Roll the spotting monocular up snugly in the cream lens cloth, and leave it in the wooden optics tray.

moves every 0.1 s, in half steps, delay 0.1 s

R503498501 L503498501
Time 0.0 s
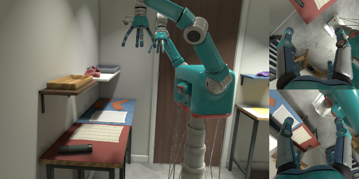C511 R542501582500600500514500401126t500427623i572500623m500572623r428500623e552469650 L505493481500600500487500599126t500573623i573500623m500427623r427500623e568476480

B501500504
B502500514
L500496500 B504500528
L503496498 B506501542
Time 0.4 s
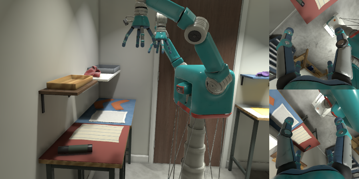C511 R541501580500600500516500401126t500427623i572500623m500572623r428500623e550469650 L506493479500600500485500599126t500573623i573500623m500427623r427500623e568475479

R501498497 L503498498 B508502553
R498498497 L501500497 B510504561
L501498497 B511505567
B511507566
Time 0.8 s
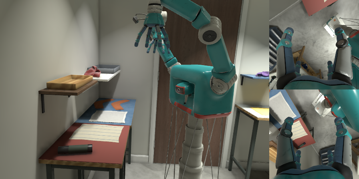C511 R538501568500600500533500406126t500427623i572500623m500572623r428500623e536469639 L522493462500600500467500594126t500573623i573500623m500427623r427500623e581475474

B512510563
B512512559
B511514553
B511516546
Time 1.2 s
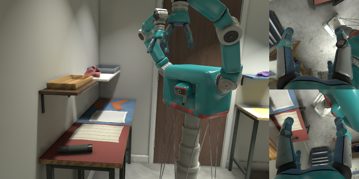C511 R536501552500600500553500415126t500427623i572500623m500572623r428500623e518469621 L544493446500600500447500585126t500573623i573500623m500427623r427500623e600475470

L501496502 B511518538
B509520523
B506521510
L499496506 B504522502
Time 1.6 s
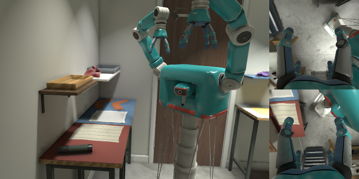C511 R535501542500600501564500423126t500427623i572500623m500572623r428500623e508469606 L557493437500600500436500577126t500573623i573500623m500427623r427500623e611476470

B508522499
B521522499
B534522487
B540521481
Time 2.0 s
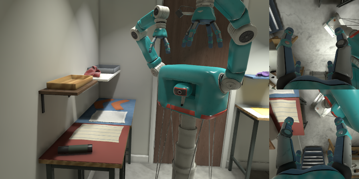C511 R534500537499600500567500426126t500427623i572500623m500572623r428500623e503468600 L559492433499600499434500575126t500573623i573500623m500427623r427500623e611475467

L488502496 B536520480
B524520479
B510520474
R512494511 B504520468
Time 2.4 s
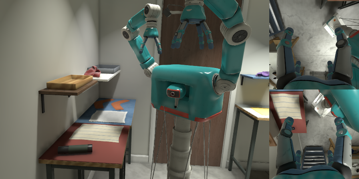C511 R522501527500600501567500425126t500427623i572500623m500572623r428500623e492469590 L547493423500600500434500575126t500573623i573500623m500427623r427500623e601476458

B504518474
L495500496 B507517467
B509517452
B510516437
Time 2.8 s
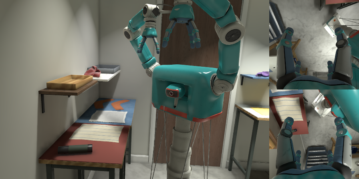C511 R519501530500600500561500421126t500427623i572500623m500572623r428500623e493469594 L537493425500600500439500579126t500573623i573500623m500427623r427500623e594476455

R500496507 B511514428
L498498501 B513512423
L496500498 B515510414
B516508406
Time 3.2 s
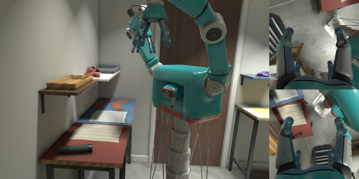C511 R512500538500600500548500412126t500427623i572500623m500572623r428500623e496469604 L513493431500600500453500588126t500573623i573500623m500427623r427500623e575476452

R499498503 L498498504 B517506403
B518503406
B519500408
B519498410
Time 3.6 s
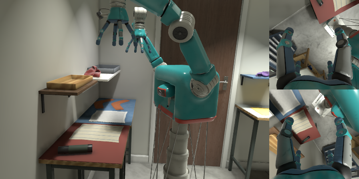C511 R506500549500600500528500404126t500427623i572500623m500572623r428500623e505469618 L483493445500600500473500596126t500573623i573500623m500427623r427500623e545476452

B518496416
R501498502 L501496502 B517493425
B515490438
B513488452
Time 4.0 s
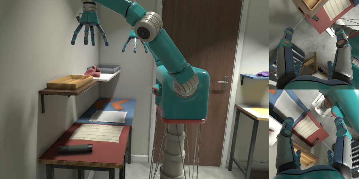C511 R500501564500600500502500400126t500427623i572500623m500572623r428500623e518469631 L451493469500600500499500600126t500573623i573500623m500427623r427500623e513476460

L502498499 B511486464
B510484474
L502498496 B507483484
R499498498 L501498497 B504482495
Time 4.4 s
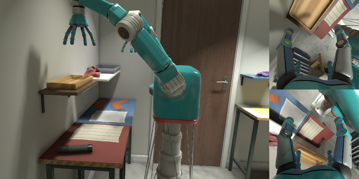C511 R498501574500600500486500401126t500427623i572500623m500572623r428500623e526469637 L434493488500600500515500599126t500573623i573500623m500427623r427500623e493476469

R505496497 B502481497
L508494497
hold
hold
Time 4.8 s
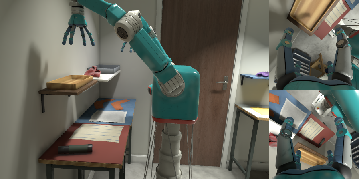C511 R497500574500600500485500401126t500427623i572500623m500572623r428500623e525469637 L433493489500600500516500599126t500573623i573500623m500427623r427500623e492476469

hold
hold
hold
hold
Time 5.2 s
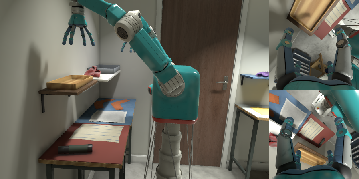C511 R497501574500600500485500401126t500427623i572500623m500572623r428500623e526469637 L433493489500600500516500599126t500573623i573500623m500427623r427500623e492476469

hold
R502496499e485508503 L502494499 B500500500
R503484498e439532506 L503482501e505482504
R504468500e410544501 L506468501e506468506
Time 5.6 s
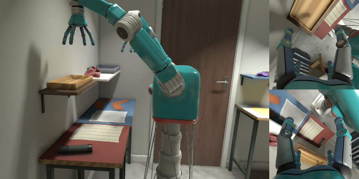C511 R497500574500600500485500401126t500427623i572500623m500572623r428500623e525469637 L433492489500600500516500599126t500573623i573500623m500427623r427500623e492475469

R501462502e419534493 L500462500e504462502
R497468499e454508492 L499468498e502466499
R502480499 L502480496e501480497
R504492500 L505492497e499496498
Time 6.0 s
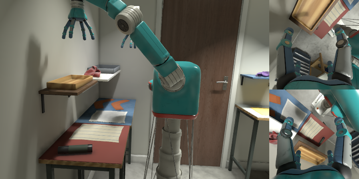C511 R497493574500600500485500401126t500427623i572500623m500572623r428500623e510475637 L433485489500600500516500599126t500573623i573500623m500427623r427500623e493468470

hold
hold
hold
R504508500500498500500t500502500i499500500m500499500r501500500 L501508497500502500500t500498500i498500500m500502500r502500500
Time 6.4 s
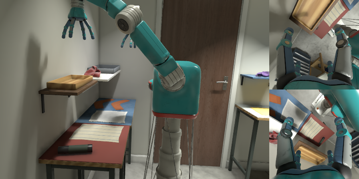C511 R496493574500600500485500401126t500427623i572500623m500572623r428500623e509475637 L432486489500600500516500599126t500573623i573500623m500427623r427500623e493468470

R503522501500496500500t500510500i490500500m500490500r510500500e503502515 L498526494500504500500t500490500i490500500m500510500r510500500
R495544503498492501500t500512500i488500500m500488500r512500500e507502526 L499552487499508498500t500488500i488500500m500512500r512500500
R492564505498488501500t500510499i489500499m500489499r511500499e507508533 L509570480499512498500t500490500i489500500m500511500r511500500
R490584507497484499500t500507499i490500499m500490499r510500499e494524535 L530576480499514498500t500493500i489500500m500511500r511500500
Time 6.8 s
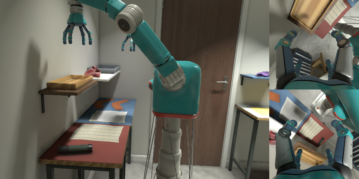C511 R496501575500600500489500401111t500438623i562500624m500562624r438500624e510475640 L432494487501600499520501598111t500562623i562500624m500438624r438500624e494468465

R490596507496482500500t500506500i489500500m500489500r511500500 L550574485500516500500t500494500i491500500m500509500r509500500
R490600507497482502500t500505500i488500500m500488500r512500500 L563574488501516502500t500495500i496500500m500504500r504500500
R488600508497484502500t500506500i488500500m500488500r512500500 L573576491502516503500t500495500i497500500m500503500r503500500e542528411
R487600506497484502500t500507500i488500500m500488500r512500500 L575584494503514505500t500496501i486500500m500514500r514500500
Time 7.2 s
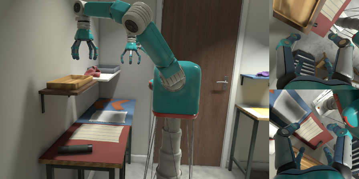C511 R493522576500600497502497400090t500446623i549500623m500549623r451500623e507483647 L442511483499600499532502595095t500555624i554500623m500447623r447500623e501470448

R490600507497484502500t500508500i488500500m500488500r512500500e479552523 L569594496502514506500t500501500i498500500m500502500r502500500e528544425
R490600507497484502500t500509500i488500500m500488500r512500500e476560518 L557602499499514506500t500497500i493500500m500507500r507500500e516548440
R487602506497482502500t500509500i493500500m500493500r507500500e475568516 L545608500499512506500t500499499i505500499m500495499r495500499e508544454
R486602504498482504500t500511500i495500500m500495500r505500500 L532614501499510506500e503536467
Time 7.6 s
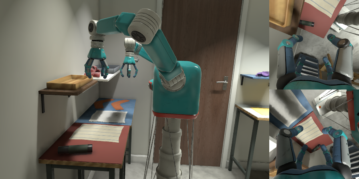C511 R490544578499600495515495401067t500456623i536500623m500535623r465500623e501495652 L455532483493600499541503591085t500552624i547500624m500453624r453500624e508479431

R486600504498482504500t500512500i496500500m500496500r504500500 L522616500499508506500e493528481
R489602505497482502500t500503500i493500499m500493499r507500499 L513616501499508506500e480534487
R489602505497480502500t500513496i477500492m500477492r523500492 L504614502499508506500i501500500m500499500r499500500e468538495
R488600503498480504500t500503499i497500499m500497499r503500499 L496614500499506506500e461532506
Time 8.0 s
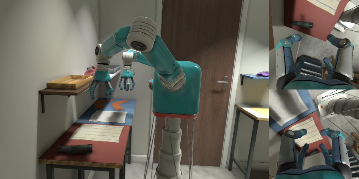C511 R487567579498600492528493404050t500466623i529500623m500529623r471500623e497510655 L458558483489599499546506588089t500551623i551500623m500449623r449500623e506487426

R488600503498478504500t500513496i487500495m500487495r513500495 L491616501497506507500e454534513
R489602505497476502500t500498502i511500503m500511503r489500503 L487616501497506507500e446544516
R489602505497476502500i510500503m500510503r490500503 L482614502498506504500
R488600503497476502500 L477612501498506504500
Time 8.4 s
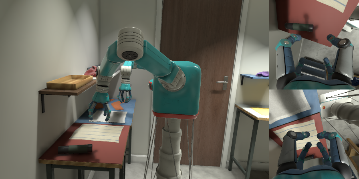C511 R484590580498599490545492411035t500474622i522500621m500522621r478500621e495524656 L455584484485599498550510586089t500551623i551500623m500449623r449500623e496495429

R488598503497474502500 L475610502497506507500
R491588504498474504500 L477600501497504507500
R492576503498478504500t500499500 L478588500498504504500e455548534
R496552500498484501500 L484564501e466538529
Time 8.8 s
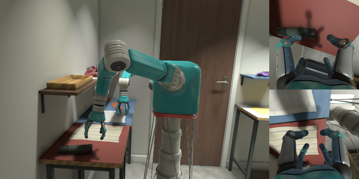C511 R481611580498599487561491421047t500470623i530500623m500530623r470500623e495538656 L449607484481598496553513584089t500551623i551500623m500449623r449500623e483506435

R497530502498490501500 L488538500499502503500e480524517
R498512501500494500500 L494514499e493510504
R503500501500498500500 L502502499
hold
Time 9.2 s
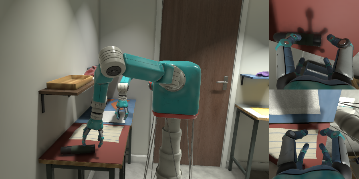C511 R480617580499599486566490426047t500469623i530500623m500530623r470500623e496543655 L447615484480598496554514583089t500551623i551500623m500449623r449500623e478512440

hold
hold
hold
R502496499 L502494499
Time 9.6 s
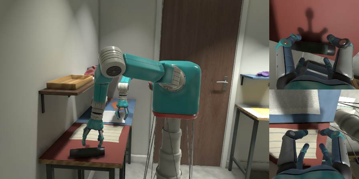C511 R480617580499599486566490426047t500469623i530500623m500530623r470500623e496543656 L447615484480598496554514583089t500551623i551500623m500449623r449500623e478512440

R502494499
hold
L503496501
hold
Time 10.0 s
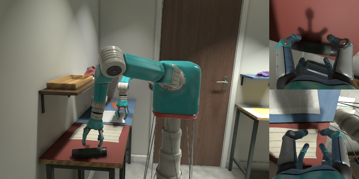C511 R480617580499599486566490426047t500469623i530500623m500530623r470500623e496543656 L447615484480598496554514583089t500551623i551500623m500449623r449500623e479511439

hold
L509498492500502500500
L519500481501504497500t500495500i495500500m500505500r505500500e515506476
L523506473502504492500t500496500e518510472
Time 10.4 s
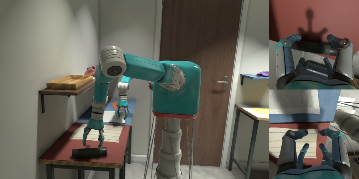C511 R480617580499599486566490426047t500469623i530500623m500530623r470500623e496543656 L448615483481598496555514582089t500551623i551500623m500449623r449500623e479511439

L519514471503504486500t500492500i487500500m500513500r513500500e516516473
L501528480504502481500t500501500i498500500m500502500r502500500e501528490
L486540490503502479500t500495499i490500499m500510499r510500499e483538511
L479540497503500486500t500501500i504500500m500496500r496500500
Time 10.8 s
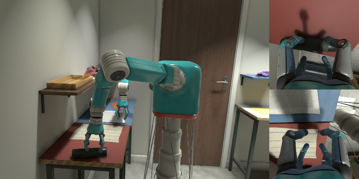C511 R480617580499599486566490426047t500469623i530500623m500530623r470500623e496543656 L450620478492600499558506581076t500546623i543500623m500457623r457500623e482515434

L482532498t500497500i496500500m500504500r504500500
L486522497t500495501i495500501m500505501r505500501
L492512498t500495500i495500500m500505500r505500500
Lt500495500i501500500m500505500r505500500
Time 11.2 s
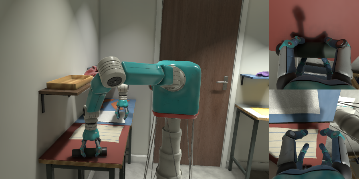C511 R480617580499599486566490426047t500469623i530500623m500530623r470500623e496543656 L446627478497600500558502581067t500542623i539500623m500461623r461500623e478521437

L501500497t500495500m500505500r505500500
Lt500495500i502500500m500501500r505500500
Lt500499500i498500500m500501500r501500500
Lt500494499i489500499m500510498r509500498
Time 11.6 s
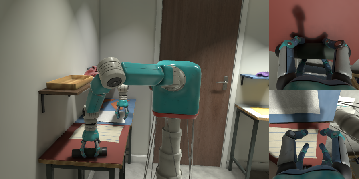C511 R480617580499599486566490426047t500469623i530500623m500530623r470500623e496543656 L446627477496600500558502581061t500538623i541500623m500464623r464500623e478522437

Lt500488497i480500496m500519495r518500495
L503496501t500484495i477500493m500522492r523500492
L510492501i479500494m500520493r521500493
L516486502
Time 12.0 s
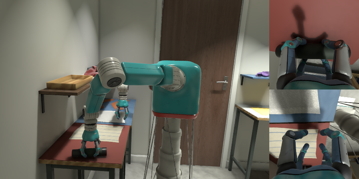C511 R480617580499599486566490426047t500469623i530500623m500530623r470500623e496543656 L446627477497600499558502582054t500535623i536500623m500468622r467500623e478522437

L520480516500492500500
L522478534500482500500
L515482552498472501500
L507486567498466501500
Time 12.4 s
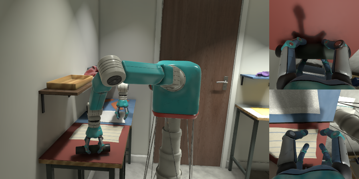C511 R480617580499599486566490426047t500469623i530500623m500530623r470500623e496543656 L450624482496600499550502587054t500535622i535500623m500468622r468500622e478520437

L505490571499462498500e469504551
L505490571499462498500
L504490569498462501500
L504490569499462503500
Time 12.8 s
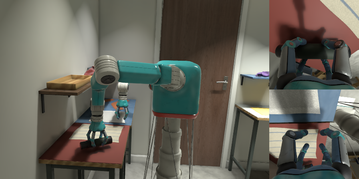C511 R480617580499599486566490426047t500469623i530500623m500530623r470500623e496543656 L451623496497600498528503596054t500535622i535500623m500468622r468500622e472521447

L504490569500462500500
L505492571500462500500
L505494571500462500500
L504496569498464501500e482508561
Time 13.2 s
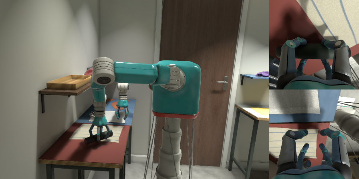C511 R480617580499599486566490426047t500469623i530500623m500530623r470500623e496543656 L452621513498600497496502600054t500535622i535500623m500468622r468500622e468523458

L504498569498464501500
L502498570499462503500
L502498570501462502500
L502500570500462500500
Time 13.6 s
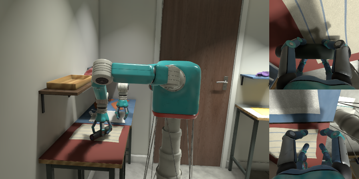C511 R480617580499599486566490426047t500469623i530500623m500530623r470500623e496543656 L453622528498600497468503595054t500535622i535500623m500468622r468500622e464525471

L502500570500464500500
L504500569499464503500
L504502564499466503500
L503506553500472500500
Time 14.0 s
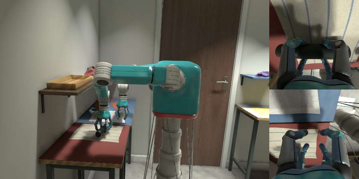C511 R480617580499599486566490426047t500469623i530500623m500530623r470500623e496543656 L453623543499600496443502582054t500535622i535500623m500468622r468500622e464529484

L502516532500482500500i481501494m499519494r519501493
L503524512i481501494m499519494r519501493
L514518500i481501494m499518494r519501493
L525508498i481501494m499518494r519501494
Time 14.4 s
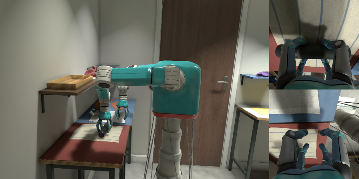C511 R480617580499599486566490426047t500469623i530500623m500530623r470500623e496543656 L454627549500600496434503575054t500535622i535500623m500468622r468500622e464534492

L536504496500500500500i481501494m498519494r518501494
L540504496t500490498i485501496m499514496r514501496e500490504
L533504495t500497499i495500499m500505499r505500499e500492504
L521504496t500501500i501500500m500499500r499500500
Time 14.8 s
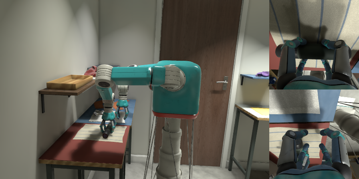C511 R480617580499599486566490426047t500469623i530500623m500530623r470500623e496543656 L460627549499600497434502575054t500535622i536500623m500468622r468500622e464533492

L514504496t500502500i502500500m500498500r498500500
Lt500502500i502500500m500497500r498500500
Lt500503500i503500500m500497500r497500500
Lt500507500i507500500m500490500r490500500
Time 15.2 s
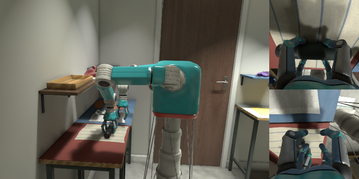C511 R480617580499599486566490426047t500469623i530500623m500530623r470500623e496543656 L462628549499600497434502575061t500539622i539500623m500464623r465500622e464532492

Lt500508501i507500501m500489501r490500501
Lt500504501i504500501m500493501r493500501
Li501500500m500498500r498500500
L500496500t500498500i499500500
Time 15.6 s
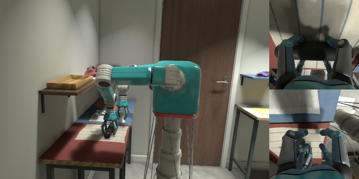C511 R480617580499599486566490426047t500469623i530500623m500530623r470500623e496543656 L462628549500600496434502575077t500546623i545500623m500455624r456500623e464533492

L500490500t500499500
L502480499
L502464499
L502452499t500496500i496500500m500504500r504500500
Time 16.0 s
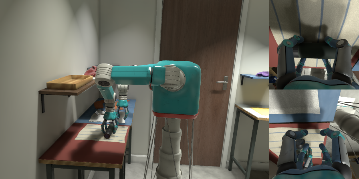C511 R480617580499599486566490426047t500469623i530500623m500530623r470500623e496543656 L462626549500600496434502575076t500545623i544500623m500456623r456500623e464531492

L506448494t500488500i488500500m500512500r512500500
R503498498 L515456483502500499500t500488500i488500500m500512500r512500500
R505506490 L528472463509500499500t500498500i497500500m500502500r502500500
R510512482 L542488444513500499500t500493498i490500498m500510498r510500498
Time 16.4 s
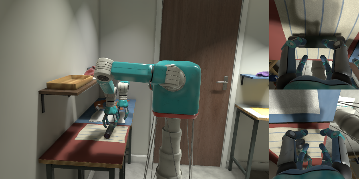C511 R480617580499599486566490426047t500469623i530500623m500530623r470500623e496543656 L464616546500600498434501575055t500534623i535500623m500465623r466500623e464524488

R511514476 L550496434513500499500t500498500i498500500m500502500r501500500
R509514477 L553498435513500499500t500492498i490500497m500510497r509500498
R509516477 L551500439513500499500t500499501i499500501m500501501r501500501
R509516477 L546504442511500498500t500496499i494500499m500506499r506500499
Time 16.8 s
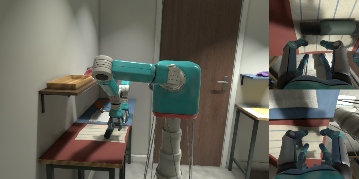C511 R482621575499599486566490426047t500469623i530500623m500530623r470500623e494546652 L474616533500600509435493575044t500529622i528500622m500471622r471500622e465521472

R509516480 L531514459508500497500t500502501i503500501m500498501r498500501
R505516485 L516528477
R499516491 L505536492i503500501e497526499
R498516497e500510496 L499536498m500498501e497526509
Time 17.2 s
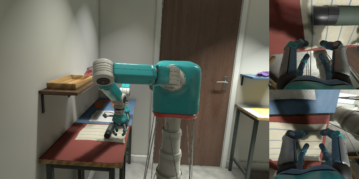C511 R483625571499599486566490426047t500469623i530500623m500530623r470500623e493549648 L480621525501599513434491575046t500530623i530500623m500471623r470500623e467524461

R497512499 L497526499e497520507
R497506499 L500514500501500502500e499514503
L502508499
hold
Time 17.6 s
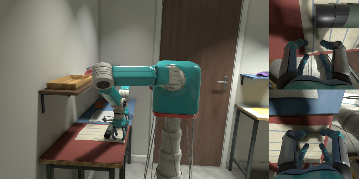C511 R482627571499599486566490426047t500469623i530500623m500530623r470500623e494551646 L479626525501599514434490575048t500531623i530500623m500470623r470500623e466529462

hold
L501496502
hold
hold
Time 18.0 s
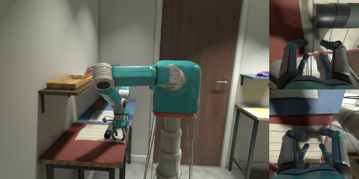C511 R482627571499599486566490426047t500469623i530500623m500530623r470500623e494551646 L479626525501599514434490575048t500531623i530500623m500469623r470500623e466529462

R506500498 L503498501
R514504496 L508502505
R516506495 L510506505
R512508497 L507506503
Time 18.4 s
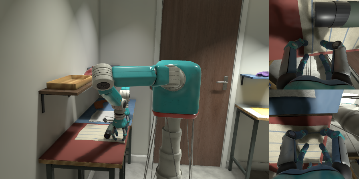C511 R484628571499599486566490426047t500469623i530500623m500530623r470500623e494551646 L480627526501599514434490575048t500531623i530500623m500469623r470500623e466530463

R508506497 L503506501
R503504498 L503504501
R502502499 L503502501
hold
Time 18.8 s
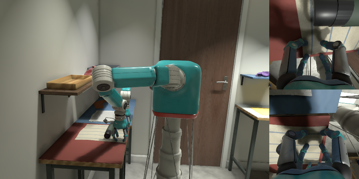C511 R485630570499599486566490426047t500470623i530500623m500530623r470500623e494552646 L481628526501599514434490575048t500531623i530500623m500469623r470500623e466531463

L500502500
Ri501500501
Rt500504500i496500500m500495500r505500500 L501502502t500495500i496500500m500506500r504500500
hold
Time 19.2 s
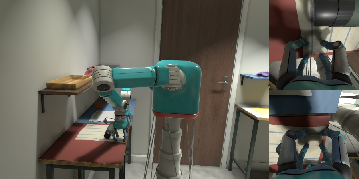C511 R485630570499599486566490426047t500470623i530500623m500530623r470500623e494552646 L480629526501599514434490575048t500530623i529500623m500470623r470500623e466532464

Rt500504500i496500500 L502500499t500495500i496500501
Rt500504500i496500500m500495500r505500500 Lt500495500i496500501m500505500r504500501
Rt500504501m500495500r505500500 Lt500495500i496500500m500505500r504500500
Rt500504501i497500501m500495500r505500500 Lt500495500i496500500m500505500r505500500
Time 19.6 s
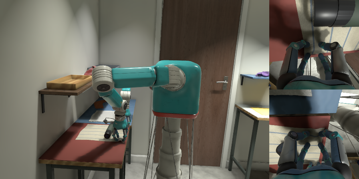C511 R485630570499599486566490426037t500475623i525500622m500525623r475500623e494553645 L480629526501599514434490575036t500524623i524500623m500476623r474500623e466532464

Rt500504501i497500501m500495500r505500500 Lt500495500i496500500m500505500r506500500
Rt500505500i496500500m500495500r505500500 Lt500495500i496500501m500505500
Rt500505500i495500500m500495500r505500500 L501500502t500495500i496500501m500505500r505500500
Rt500505500i495500500m500495500r505500500 Lt500495500i496500500m500505500r506500500
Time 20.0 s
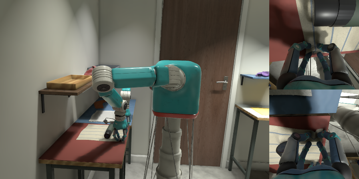C511 R485630570499599486566490426024t500482623i520500623m500519623r481500623e494553646 L480629526501599514434490575022t500517623i519500623m500482623r480500623e466532464

R502502499t500505500m500495500r505500500 Lt500495500i495500500m500505500r506500500
Rt500505500i496500500m500495500r505500500 L502500499t500495500i496500500m500505500r506500500
Rt500504501i496500501m500495500r505500500 Lt500495500i496500501m500505500r506500500
R503500501t500504501i496500501m500494500r506500500 L500502500t500495500i496500501m500505500r506500500
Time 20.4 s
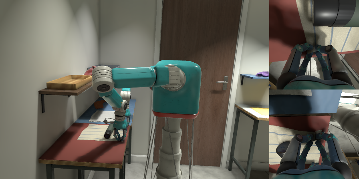C511 R485630570499599486566490426013t500488623i515500623m500514623r486500623e494553645 L480629526501599514434490575012t500512623i514500623m500487623r486500624e466532464

Rt500504501i496500501m500494500r506500500 Lt500495500i496500501m500505500r506500500
Rt500505500i495500500m500494500r506500500 L502500499t500494500i495500500m500505500r507500499
Rt500506499i495500500m500493499r507500499 Lt500494499i497500500m500506499r508500499
Rt500502499i494500499m500492501r509500500 Lt500492498i499500499m500507500r510500500
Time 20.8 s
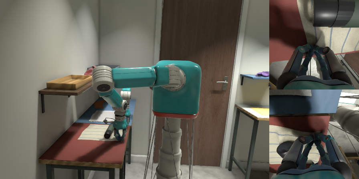C511 R485630570499599486566490426003t500492624i511500624m500508624r490500625e494553646 L480629526501599514434490575004t500508625i510500624m500491625r490500625e466532464

Ri498500499m500491501r510500500 L502502499t500495498i496500499m500504498r510500500
Rt500504498i496500498m500490499r511500498 Lt500491495i489500495m500511494r513500492
Rt500510495i490500494m500489491r513500491 L502502499t500486492i481500490m500518489r519500486
R500502500t500514493i484500491m500483486r518500486 Lt500485491i477500487m500521487r522500483
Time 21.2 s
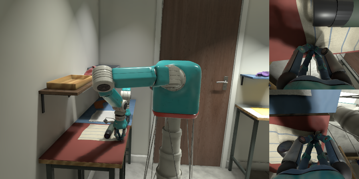C511 R485629570499599486566490426001t500491625i510500624m500505627r493500628e494552646 L481629527501599514434490575000t500505625i512500625m500492625r493500628e466532463

Rt500517491i481500489m500480483r521500483 Lr521500485
Rt500516491i482500489m500481485
Rm500481487r520500486
hold
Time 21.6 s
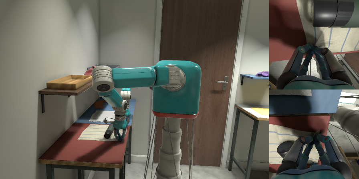C511 R485630570499599486566490426000t500492625i509500623m500505624r494500624e494553646 L480629526501599514434490575000t500505624i511500625m500492625r493500625e466532463

hold
hold
hold
R504494502 L503494498
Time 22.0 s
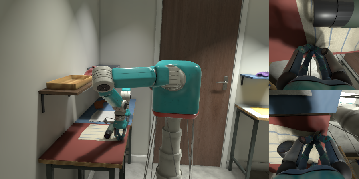C511 R485630570499599486566490426000t500492625i509500623m500505624r494500624e494553646 L480629526501599514434490575000t500505624i511500625m500492625r493500625e466532463

R507486503 L507488496
R514478503t500514492i485500491m500483489r517500489 L513480494t500487492i480500489m500519489r518500488
R519472507501502502500t500510495i489500495m500488494r512500493 L518472491t500490495i485500493m500514493r513500492
R505464508500502504500t500509495i491500495m500490494r511500494 L508466490499500503500t500491496i487500494m500512494r511500494
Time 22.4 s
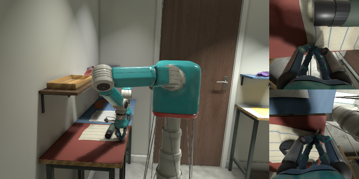C511 R487627571499599486566490426000t500492625i509500623m500505624r494500624e494551647 L482626525501599514434490575000t500505624i511500625m500492625r493500625e466531462

R487460509502500506500 L490462492499500506500
R472460508501500509500i491500495m500490494 L471460495501498509500r512500493
R462462508500500512500 L460462497502498511500
R466474506501500509500 L464474499501500509500m500513493
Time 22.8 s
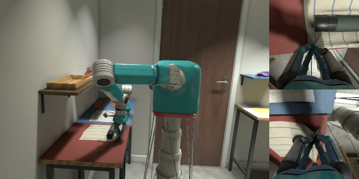C511 R483619573493599487566494425000t500492625i509500623m500505624r494500625e493546649 L478618524496599514434486574000t500505625i511500625m500491625r493500625e467525459

R473486503502500506500 L474486500500500507500e501482502
R485492503500500504500 L486492500499500506500
hold
hold
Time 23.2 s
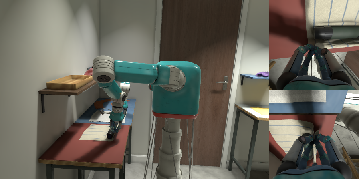C511 R478616573489599487566497425000t500492625i509500623m500505624r494500625e493544649 L473616524491599514435483574000t500505625i511500625m500491625r493500625e468521459

Rt500510494i489500494m500488493r513500492 Lt500490494i485500492m500515492r513500492
Rt500512494i487500493m500486492r515500491 L499500498t500488493i482500490m500517490r516500490
R494498502500500504500t500513493i485500492m500484491r517500490 L493498500499500503500t500487492i480500489m500519489r518500489
R484498501501500509500t500514492i484500490m500483489r518500488 L486498500500500507500t500486492i479500488m500520488r519500488
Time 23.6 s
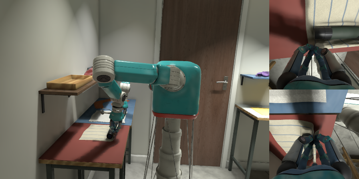C511 R478616573489599487566498425000t500492624i509500623m500505624r494500624e493543650 L473616524491599514435483574000t500505625i511500625m500491625r493500625e468521459

R471498502501500513500t500516491i482500489m500481487r520500487 L469498501501500513500t500485491i477500487m500522487r521500487
R459498503502500518500 L458500501502500518500
R453500504502500518500 L453500502500500519500
R453502504502500518500 L452504503500500519500m500522486
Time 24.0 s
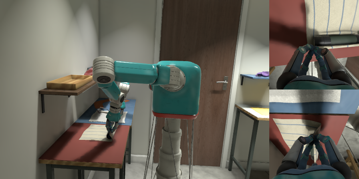C511 R470616574478597488566506425000t500492625i509500623m500505624r494500624e493543649 L465616525481597515437476574000t500505625i511500625m500492625r493500625e468522458

R454504503501500516500 L454506503501500516500i478500486e497508507
R459506503501500513500 L460508500501500513500
R467508505501500509500 L467508500501500509500
R476508504500500507500t500515491i483500489m500482488 L477508501500500507500r520500487
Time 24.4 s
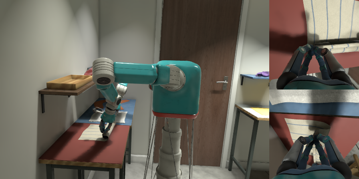C511 R460618575468594489565513425000t500492625i509500623m500505624r494500624e492544648 L455617525470594516440469574000t500505625i511500625m500492625r493500625e467523459

R485504503500500504500t500509494i489500493m500489492r512500492 L484504501t500492494i485500490m500514490r513500491
R491502501t500497497i502500497m500504497r497500496 L493502500499500503500t500505498i498500496m500500496r498500497
Rt500489499i510500500m500514500r487500499 L499500498t500514499i508500498m500490498r488500498
Rt500488499i512500500m500515500r486500499 Lt500515500i509500499m500488499r487500499
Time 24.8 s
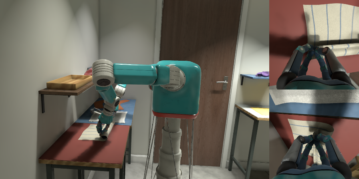C511 R457619575466593489565515425001t500491624i509500623m500505623r493500623e492545647 L452619526468593516441467574001t500506623i511500624m500491624r493500624e467525460

Rr489500501 Lt500511500i510500500m500488500r488500500
Rt500496500i505500501 Lt500504500i505500500m500494501r493500501
Rr498500501 Lr495500501
Lr496500501
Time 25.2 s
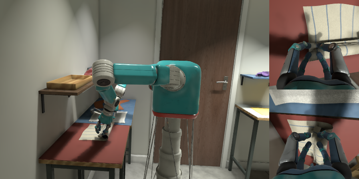C511 R457619575466593489565515425027t500480623i520500623m500520623r480500623e492545647 L452619525467593516441467574027t500520623i520500623m500480623r482500622e467525459

Lr495500502
Ri499500500
hold
L501500502
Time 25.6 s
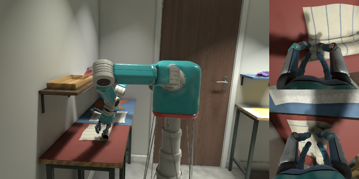C511 R457619575466593489565515425027t500479623i520500623m500520623r480500623e492545647 L452619525468593516441467574027t500520623i520500623m500480623r480500623e467525459

Rt500501500 Lr496500502
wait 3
R502494499499500503500 L502490496t500508500i509500501m500492500r486500502
R503490501500500504500 L501482490502498499500t500517500i517500501m500484500r475500501
R504482500502500506500 L495478482506492494500t500523500i524500500m500476500r470500499
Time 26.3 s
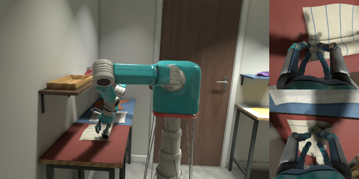C511 R457619575465593489565515425027t500480623i520500623m500520623r480500623e492545647 L452618525468593516441467574030t500522623i522500623m500478623r478500624e467525459

R506476498501500509500 L491480475510482486500t500526500i527500500m500473500r475500499
R506476491500500514500 L485486469516472477500t500526499i528500499m500472499r477500498e517480460
R506480484498500518500 L481494467520468473500t500519499m500479499r485500499
R505486475496500524500 L478498466521464470500i512500499
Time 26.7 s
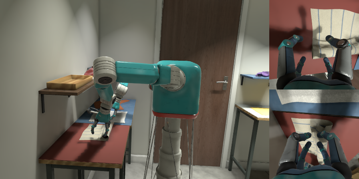C511 R457615574459590489564520425027t500480623i520500623m500520623r480500623e492543648 L450615520475595519429469564090t500552624i551500624m500449624r446500624e470521452

R504494466495500529500 L480500465523464469500t500504500
R504496462495500529500 L478498466524464470500
R504496462495500529500 L478500466522464471500
R502498463495500532500 L476500470520462475500
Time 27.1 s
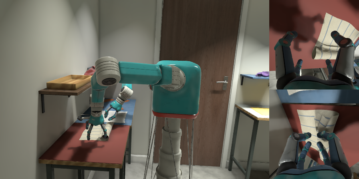C511 R457614569444582487559529425027t500480623i520500623m500520623r480500623e492548644 L446615514489595529412478541112t500563623i562500623m500438623r438500623e474522443

R502498463495500532500 L474502474516460477500
R502496463495500529500 L470504479516458480500
R504496462495498529500e499528462 L466506481514456484500
R502498463495498532500e501528461 L462508486511454488500
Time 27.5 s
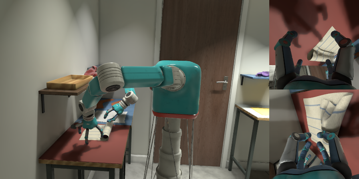C511 R457613560427566484552539424027t500480623i520500623m500520623r480500623e492555637 L440616508497591541401491512113t500563623i563500623m500437623r438500623e478527437

R502498463495500532500 L459508491509452492500
R503498467495500529500 L456508495506450494500
R502498470496500527500 L455510496504450495500
R503498475497500521500 L456508498502452496500
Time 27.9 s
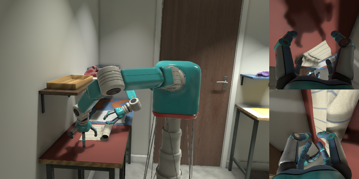C511 R457612551413545481541547422027t500480623i520500623m500520623r480500623e493562628 L430618505488588546404501471113t500563623i563500623m500437623r438500623e477530437

R503498479496500517500 L460508497503458498500
R501496487498500511500 L472504497503470498500e486486523
R502498492499500506500 L484502498502480499500e490492518
R502498496499500503500 L493498500500490500500e495498508
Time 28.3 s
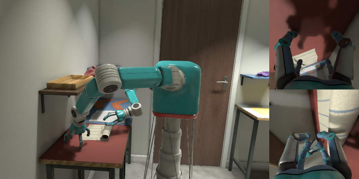C511 R457612547408533480535550421027t500480623i520500623m500520623r480500623e494566623 L421621504477587543417506444113t500563623i563500623m500437623r438500623e474528443

R502498499 Le498500504
hold
hold
hold
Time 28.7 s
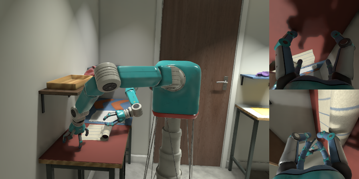C511 R457612546407532480534551421027t500480623i520500623m500520623r480500623e494566622 L420621504475587542420506440113t500563623i563500623m500437623r438500623e473527444

hold
Rt500502500m500499501
Rt500511500i499500503m500497502r502500503
Rt500528496i499500506m500498506r502500506
Rt500537489i498500506m500498506r502500506
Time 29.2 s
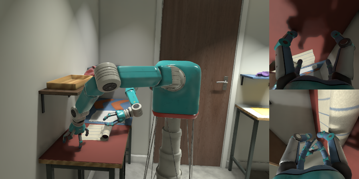C511 R457612546407532480534551421019t500487623i520500625m500519625r480500626e494566622 L420621504475587542420506441113t500563623i563500623m500437623r438500623e473527444

Rt500531487m500498505
Rt500518490r503500501
Rm500498500r503500500
Rr501500500
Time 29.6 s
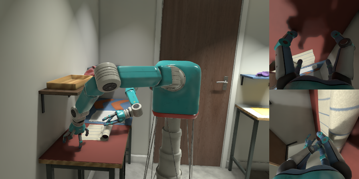C511 R457612546407532480534551421000t500517615i519500630m500524632r481500631e494566622 L420621504475587542420506441113t500563623i563500623m500437623r438500623e473527444

Rm500494499
R500504500m500497499
R500518500t500504497
R502526499t500503497
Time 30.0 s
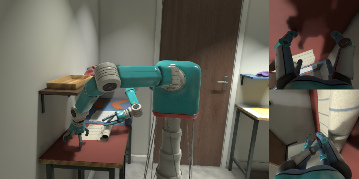C511 R456613546407532480534551421000t500518615i518500630m500524632r482500630e494566622 L420621504475587542420506441113t500563623i563500623m500437623r438500623e473527444

R502522499t500503497m500494499
R502514499m500493499
R502510499t500507494m500493499
R494504499m500495499
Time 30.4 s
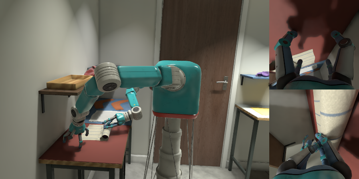C511 R456617546407531480534551421000t500518615i514500629m500523631r482500630e496569621 L420621504475587542420506441113t500563623i563500623m500437623r438500623e473527444

R484502501i507500502
R468504502i509500503m500494499
R453506504i510500503
R444506505m500493499
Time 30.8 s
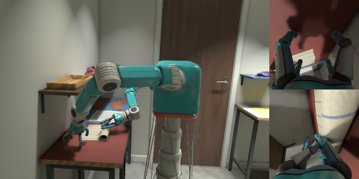C511 R451618546407531480534551421000t500519614i513500630m500524632r482500630e495568621 L420621504475587542420506441113t500563623i563500623m500437623r438500623e473527444

R439504506t500506495i506500502m500492499
R438506507i508500502m500493499
R438506507m500495499
R438504507t500504497i509500501m500493499
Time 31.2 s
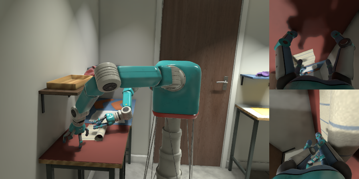C511 R438618547407532480534551421000t500519615i515500630m500525632r482500630e494566621 L420621504475587542420506441113t500563623i563500623m500437623r438500623e473527444

R441504507
R439502506501500502500i509500501
R439504506
R439502506i506500501
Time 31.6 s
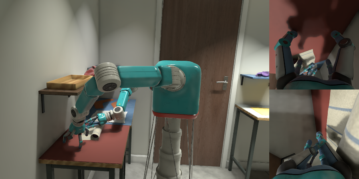C511 R425619548407532481534551421000t500518615i519500631m500525632r482500630e494565619 L420621504475587542420506441113t500563623i563500623m500437623r438500623e473527444

R439500506i510500501
R448504505i505500500
R462504503i501500500
R481494503i499500500
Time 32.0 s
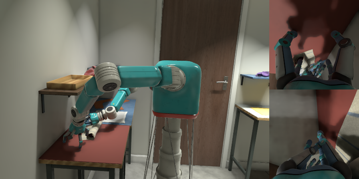C511 R413619549407533481534551421000t500518615i522500632m500525632r482500630e494565614 L420621504475587542420506441113t500563623i563500623m500437623r438500623e473527444

R499476503t500504497m500493498
R520468501
R543466496t500503497m500494498
R565468494t500503497m500498499
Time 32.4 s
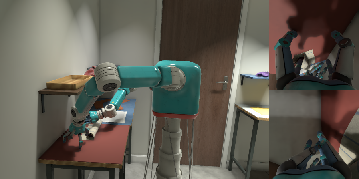C511 R414615549407532481534551421000t500518615i521500632m500523631r482500630e493563615 L420621504475587542420506441113t500563623i563500623m500437623r438500623e473527444

R584470493t500502498
R582478495t500503497
R562488496500500500500t500504497
R537494498t500503497m500497499
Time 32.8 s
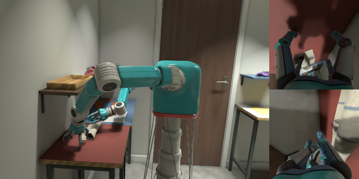C511 R431610548407532480534551421000t500519614i521500632m500524631r482500630e492562622 L420621504475587542420506441113t500563623i563500623m500437623r438500623e473527444

R516496499t500503497
hold
hold
hold
R504508500t500504497m500497500
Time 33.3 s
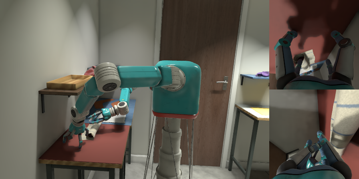C511 R434610548407532480534551421000t500519613i521500632m500524631r482500630e493563623 L420621504475587542420506441113t500563623i563500623m500437623r438500623e473527444

R512526500
R515536497
R511530498t500502498
R504520500
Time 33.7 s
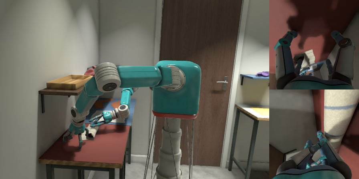C511 R435616547407532480534551421000t500520613i521500632m500525631r482500630e494566622 L420621504475587542420506441113t500563623i563500623m500437623r438500623e473527444

R504512500i501500500
R497508499499500498500t500503497i503500500
R481506500t500504497i505500501m500496500
R462506501t500505496i506500501m500495500
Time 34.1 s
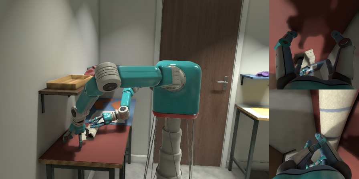C511 R435617548407531480534551421000t500519614i513500629m500524631r482500630e495568622 L421621504475587542420506441113t500563623i563500623m500437623r438500623e473527444

R444508503i504500501m500494499
R437508505t500504497m500492499
R435506506i510500502m500491498
R432506506i512500502
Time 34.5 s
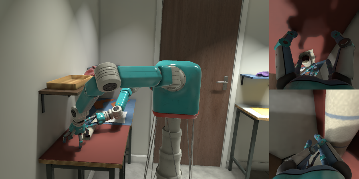C511 R423618548407532480534551421000t500519615i510500628m500525632r482500630e494567619 L421621504475587542420506441113t500563623i563500623m500437623r438500623e473527444

R431508507i514500503m500492498
R432506508500500500500i514500503m500495499
R434506509i513500502m500497500
R442502506m500494499
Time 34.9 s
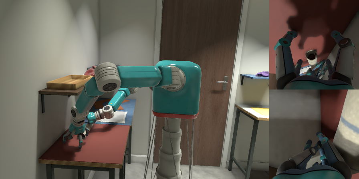C511 R408618549408533481534551421000t500519614i519500631m500524632r482500630e494566612 L420621504475587542420506441113t500563623i563500623m500437623r438500623e473527444

R456500505m500495499
R474488505i503500501m500495499
R497474502i497500500m500495499
R519468500i493500499m500496499
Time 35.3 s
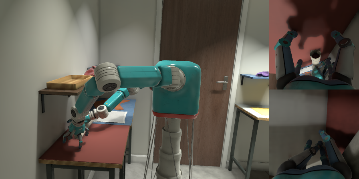C511 R400618550407532480534551421000t500519614i526500631m500525632r482500630e496566604 L420621504475587542420506441113t500563623i563500623m500437623r438500623e473527444

R541468497i492500499
R566470495
R587474494t500504497
R596478493
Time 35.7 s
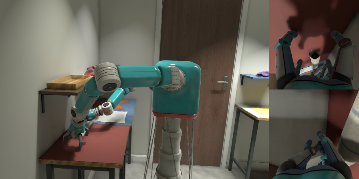C511 R410612549407532480534551421000t500520614i519500631m500525632r482500630e493563615 L420621504475587542420506441113t500563623i563500623m500437623r438500623e473527444

R597480492
R584486493
R562492496
R537494498t500502498m500496499
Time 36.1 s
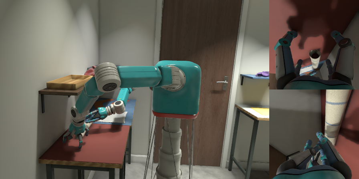C511 R429609548407532480534551421000t500520613i518500631m500526632r482500630e493564624 L420621504475587542420506441113t500563623i563500623m500437623r438500623e473527444

R516496499
Rt500503497
Rt500504496m500496499
hold
R507496507 L500498504
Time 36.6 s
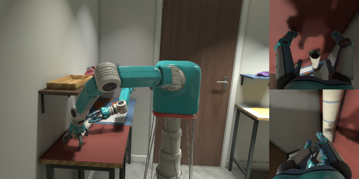C511 R432608548407532480534551421000t500521613i518500631m500525631r482500630e494564625 L420621504475587542420506441113t500563623i563500623m500437623r438500623e473527444

R517494520t500504496 L501498509497498499500
R533492540 L501498523491496501500
R547488562t500504496e507490569 L499496539487494501500
R550486582498500501500t500504496e511486579 L500496555484494501500e469474577
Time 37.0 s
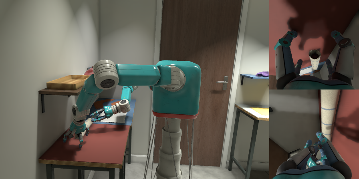C511 R437608554407532480534551421000t500521612i518500631m500525631r482500630e494564630 L420621508474589538421503439113t500563623i563500623m500437623r438500623e471525448

R545486592 L500500569478492500500e474490581
R539488594t500504495 L498502578477490501500t500494500i495500500m500505500r506500500e475504590
R536488596t500502498 L498500585477490501500e479508600
R532490601 L494498594479492501500t500495500i495500500m500505500r506500500e485510602
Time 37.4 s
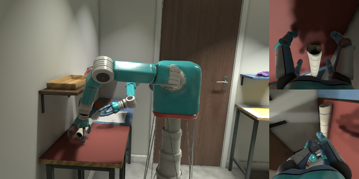C511 R447605574407532480534551421000t500521612i518500631m500525631r482500630e498560649 L420622522472593522425493434107t500560623i560500623m500439623r440500623e466522466

R494502494m500497499 L496500498499498498500i495500500m500505500r504500500
L497500499500500500500t500499500
Rm500497499 L496500500t500498500
Lt500501500r502500500
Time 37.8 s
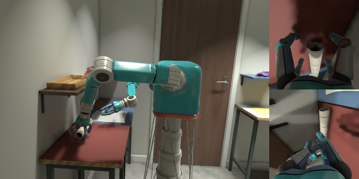C511 R448605575407532480534551421000t500521612i518500631m500525631r482500630e500560653 L421623524472594521425492435099t500557623i555500623m500445623r445500623e465522470

Lt500498500i494500500m500507500r507500500
Rm500497500 Lt500496500i491500500m500509500r509500500
L498498501t500498500i501500500m500499500r499500500e500516486
Re500500500 Li504500500m500496500e504532469
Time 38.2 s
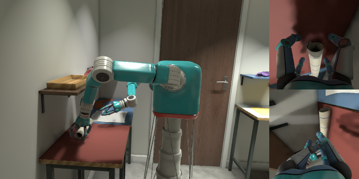C511 R448605576407532480534551421000t500521612i518500631m500525631r482500630e500560653 L421623524472594521425492434090t500554623i549500623m500451623r451500623e465522470

L500500500e505544463
Le508548461
L506496501e509550466
L503498501500500500500e511550469
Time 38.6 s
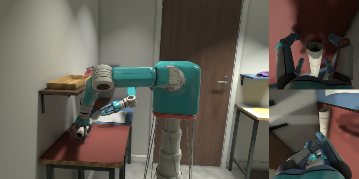C511 R447605576407532480534550421000t500521612i518500631m500525631r482500630e500560653 L420623524472594521425492434095t500554623i554500623m500446623r447500623e466531463

Le511552476
Le514552477
L503496501502502499500e515552479
L504498502e515554483
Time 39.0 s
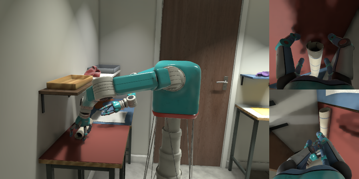C511 R447605576407532480534550421000t500521612i518500631m500525631r482500630e500560653 L420623524472594521425492434095t500554623i554500623m500446623r446500623e468541457

Le517554486
L502496503e518554491
Le515536493
hold
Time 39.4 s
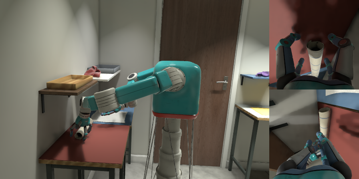C511 R447605576407532480534550421000t500521612i518500631m500525631r482500630e500560653 L420623524473594521425493434095t500554623i554500623m500446623r446500623e472553454

hold
hold
R505496508 L501498509498500501500
R507494519m500497499 L501498521497498502500
R512494537 L501498538492498503500
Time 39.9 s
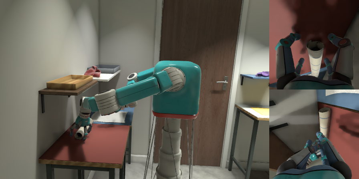C511 R447605576407532480534550421000t500521612i518500631m500525631r482500630e500560654 L420623524472594521425492434095t500554623i554500623m500446623r446500623e472555454

R518492553e519478547 L500500552489496502500
R522490574m500497499e530472561 L498502568488496503500
R524488582e540470569 L496500579486494504500
R524490575e542474561 L498502578485494503500
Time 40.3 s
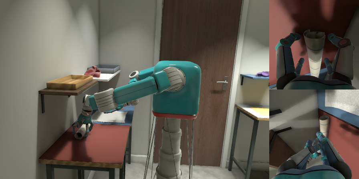C511 R451604587407532480534550421000t500521612i518500631m500525630r482500630e504556663 L420623535470594514427487433095t500554623i554500623m500446623r446500623e469556466

R520492564m500497500e538476552 L500504569487496501500
R514494543 L501508554490498499500
R509496525 L502510539493498497500t500494500i496500500m500505500r505500500
L500506526496498498500t500493500i495500500r506500500
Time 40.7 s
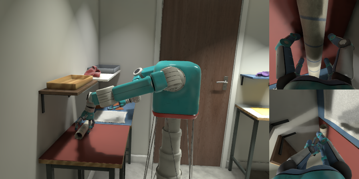C511 R455603601407532480534550421000t500521612i518500631m500525631r482500630e512551675 L419625550470595503430480432095t500554623i554500623m500446623r446500623e468557486

R502496503 L500502514i495500500m500505500
L502500506t500498500i495500500m500505500r506500500
L501498502500500500500i495500500m500505500r505500500
Lt500499500i495500500m500505500r505500500
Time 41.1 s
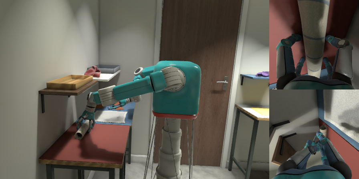C511 R455603603407532480534550421000t500521612i518500631m500525631r482500630e514550676 L419627554471596501430480432083t500548623i549500623m500452623r452500623e469557492

Lt500498500i495500500m500505500r505500500
Lt500497500i495500500m500505500r505500500
Lt500496500i495500500m500505500r505500500
Lt500495500i495500500m500505500r505500500
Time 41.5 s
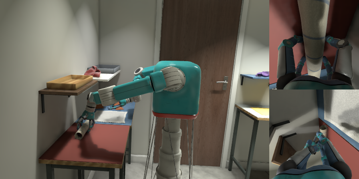C511 R455603603407532480534550421000t500521612i518500631m500525631r482500630e514550676 L419627554471596501430480432076t500546623i544500623m500457623r458500623e469557492

Lt500495500i495500500m500505500r505500500
Lt500495500i495500500m500505500r505500500
Rt500502498 Lt500495500i495500500m500505500
Lt500495500i495500500
Lt500495500m500505500r505500500
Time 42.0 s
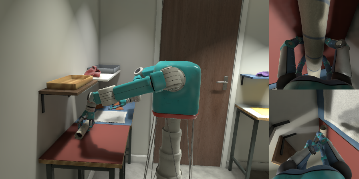C511 R455603603407532480534550421000t500521612i518500631m500525631r482500630e514550676 L419627554471596501430480432067t500540623i539500623m500460623r461500623e469557492

L506496498t500497500i494500500
L513492499499500503500t500499500
L529486498499500506500t500499499m500501499r501500499
L551476498500500507500t500495499i494500499m500505499r505500499
L573470496500500507500t500489498i486500496m500514497r514500497
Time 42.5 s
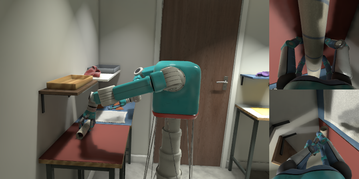C511 R455603603407532480534550421000t500521612i518500631m500525631r482500630e514550676 L422626554469595501430478432067t500540624i539500624m500460624r461500624e468557490

L594468494499502503500t500483496i477500493m500523494r522500494
L599464495t500482495i475500492m500525493r524500493
L594456494499500498500r524500493
L580442491499500498500
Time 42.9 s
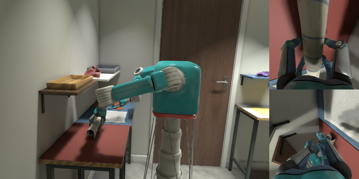C511 R455603603407532480534550421000t500521612i518500631m500525631r482500630e514550676 L440619553466594502431476432064t500539623i538500624m500462623r462500623e467555482

L563426488e490464485
L550414485
Rm500497499 L536402482
L526396481
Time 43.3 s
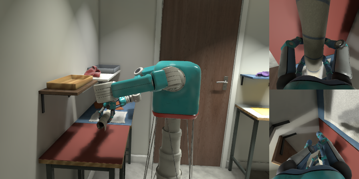C511 R455603603407532480534550421000t500521612i518500631m500525631r482500630e514550676 L453607551466594502431476432064t500539623i538500624m500462623r462500623e466549478

L520394480499500498500
L513396480
L505394478
L499392477e500432481
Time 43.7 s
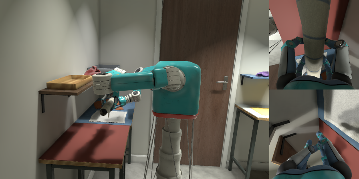C511 R455603603407532480534550421000t500521612i518500631m500525630r482500630e514550676 L459583546467594502431477432064t500539623i538500624m500462623r462500623e464537474

Rm500497500 L496394476e506410480
L495394477e513396475
L493392478e518402476
L494394476e522418479
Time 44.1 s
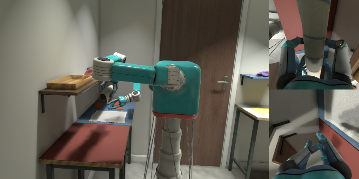C511 R455602603407532480534550421000t500521612i518500631m500525631r482500630e514550676 L458563542467594502430476432064t500539623i538500624m500462623r462500623e465519469

L494392476e527418480
L488398477e527430480
L477410479e528440484
L461430480501500497500e523454488
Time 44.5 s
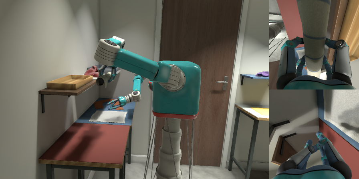C511 R455603603407532480534550421000t500521612i518500631m500525631r482500630e514550676 L456537536467594502430476432064t500539623i538500624m500462623r462500623e471501464

L441448483500498496500
L425468487498498494500
L408486490500500493500
L398496490500500493500
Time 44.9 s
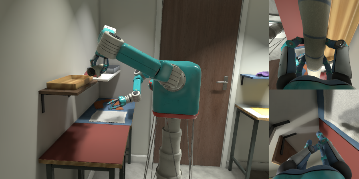C511 R455603603407532480534550421000t500521612i518500631m500525631r482500630e514550676 L444526532470596501430479432064t500539623i538500624m500462623r462500623e473496464

L395500489500500493500
L395500489500500493500
Rm500497499 L401498490500500493500
L418498491500500496500
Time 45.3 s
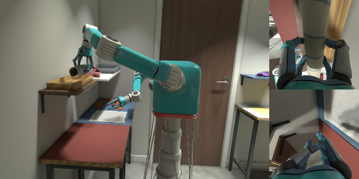C511 R455603603407532480534550421000t500521612i518500631m500525631r482500630e514550676 L422527530477597501428484432063t500538623i538500624m500462623r463500623e470499472

L444496494499500498500
L471496495
L492494498
Rm500497500 L500494500
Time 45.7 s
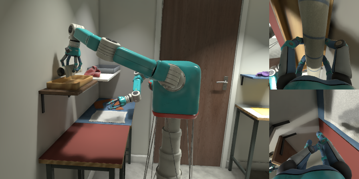C511 R455603603407532480534550421000t500521612i518500631m500525630r482500630e514550676 L408527528481598500428486432063t500538623i538500624m500462623r463500623e469500482

hold
hold
hold
hold
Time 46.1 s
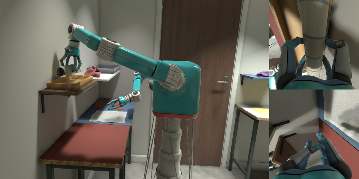C511 R455603603407532480534550421000t500521612i518500631m500525631r482500630e514550676 L408527528481598500428486432063t500538623i538500624m500462623r463500623e469500483

L504494500
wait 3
L503504501
L503514501501500497500
L506530501
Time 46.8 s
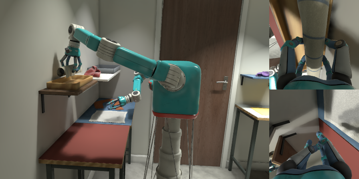C511 R455603603407532480534550421000t500521612i518500631m500525631r482500630e514550676 L408528528481598500428486432063t500538623i538500624m500462623r463500623e469500482

L507544503
L508544502499498498500
Rm500497499 L511536502500498496500
L516526502
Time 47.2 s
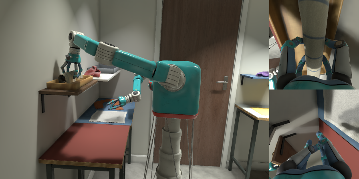C511 R455603603407532480534550421000t500521612i518500631m500525631r482500630e514550676 L409538529483598500428487432063t500538623i538500624m500462623r463500623e467505480

L519520500
L518514498501500497500
L515512497
Rm500497500 L510508501
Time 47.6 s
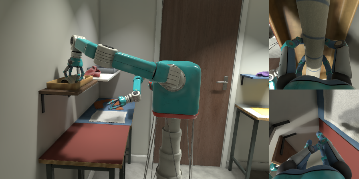C511 R455603603407532480534550421000t500521612i518500631m500525630r482500630e514550676 L412543529485599500428489432063t500538623i538500624m500462623r463500623e467507476

Rt500502498 L507504500
Lt500489498i483500496m500516496r515500496
L502502499500500500500t500501500i498500500m500502500r501500500
L502502499t500509500i509500500m500491500r491500500
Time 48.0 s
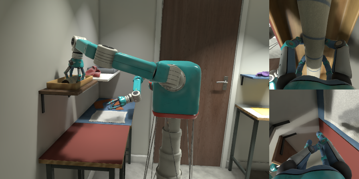C511 R455603603407532480534550421000t500521612i518500631m500525631r482500630e514550676 L413543529484599500428488432063t500538623i538500623m500462623r463500623e467508475

Lt500510500i511500500m500490500r489500500
Lt500509500i511500500m500489500r489500500
Lt500504500i505500500m500495500r495500500
Lt500501500i501500500m500499500r499500500
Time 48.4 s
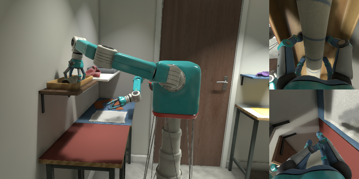C511 R455603603407532480534550421000t500521612i518500631m500525631r482500630e514550676 L413544529484599500428488432083t500548623i548500623m500452624r452500623e467508475

Lt500499500
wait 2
L502488499t500508500i508500500m500492500r492500500
Rm500497499 L502478499
L503462501
L503448501
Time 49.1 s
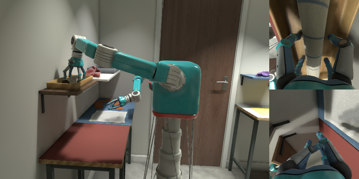C511 R455603603407532480534550421000t500521612i518500631m500525631r482500630e514550676 L413541529484599500428489432096t500555623i554500624m500446624r446500623e467507475

Rm500497499 L508440497
L519442493
L544454479499500503500
Rm500497500 L566468467500500504500
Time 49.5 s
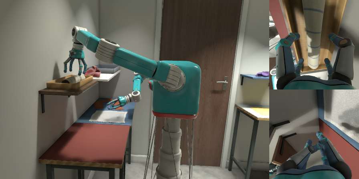C511 R455603603407532480534550421000t500521612i518500631m500525630r482500630e514550676 L416530528484599500428488432098t500556623i556500624m500444624r444500623e469502477

L582476457500500504500
L588480455500500504500e533478414
L589480457500500504500e542470418
L587480458500500504500e542476428
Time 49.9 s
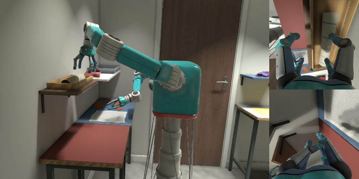C511 R455603603407532480534550421000t500521612i518500631m500525631r482500630e514550676 L433525519479598501428485432098t500556623i556500624m500444624r444500623e474498460

L576484463
L561486470501500502500
L542488480
L527490487
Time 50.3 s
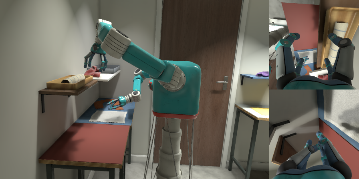C511 R455603603407532480534550421000t500521612i518500631m500525631r482500630e514550676 L448522511476597501429483432098t500556623i556500624m500444624r444500623e481494447

L513496494
L503498498
hold
hold
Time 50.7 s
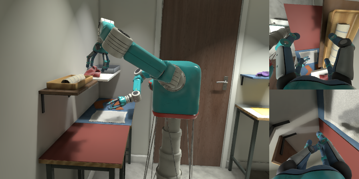C511 R455603603407532480534550421000t500521612i518500631m500525631r482500630e514550676 L450522510476597501429483432098t500556623i556500624m500444624r444500623e483494444

hold
hold
hold
hold
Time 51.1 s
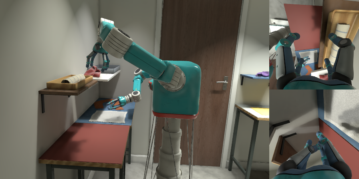C511 R455603603407532480534550421000t500521612i518500631m500525631r482500630e514550676 L450522510476597501429484432098t500556623i556500624m500444624r444500623e483494444

Rm500497499
hold
hold
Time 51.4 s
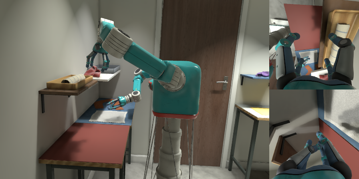C511 R455603603407532480534550421000t500521612i518500631m500525630r482500630e514550676 L450522510476597501429484432098t500556623i556500624m500444624r444500623e483494444

hold
hold
Rm500497500
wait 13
Rm500497499
hold
hold
hold
hold
hold
Rm500497500
done
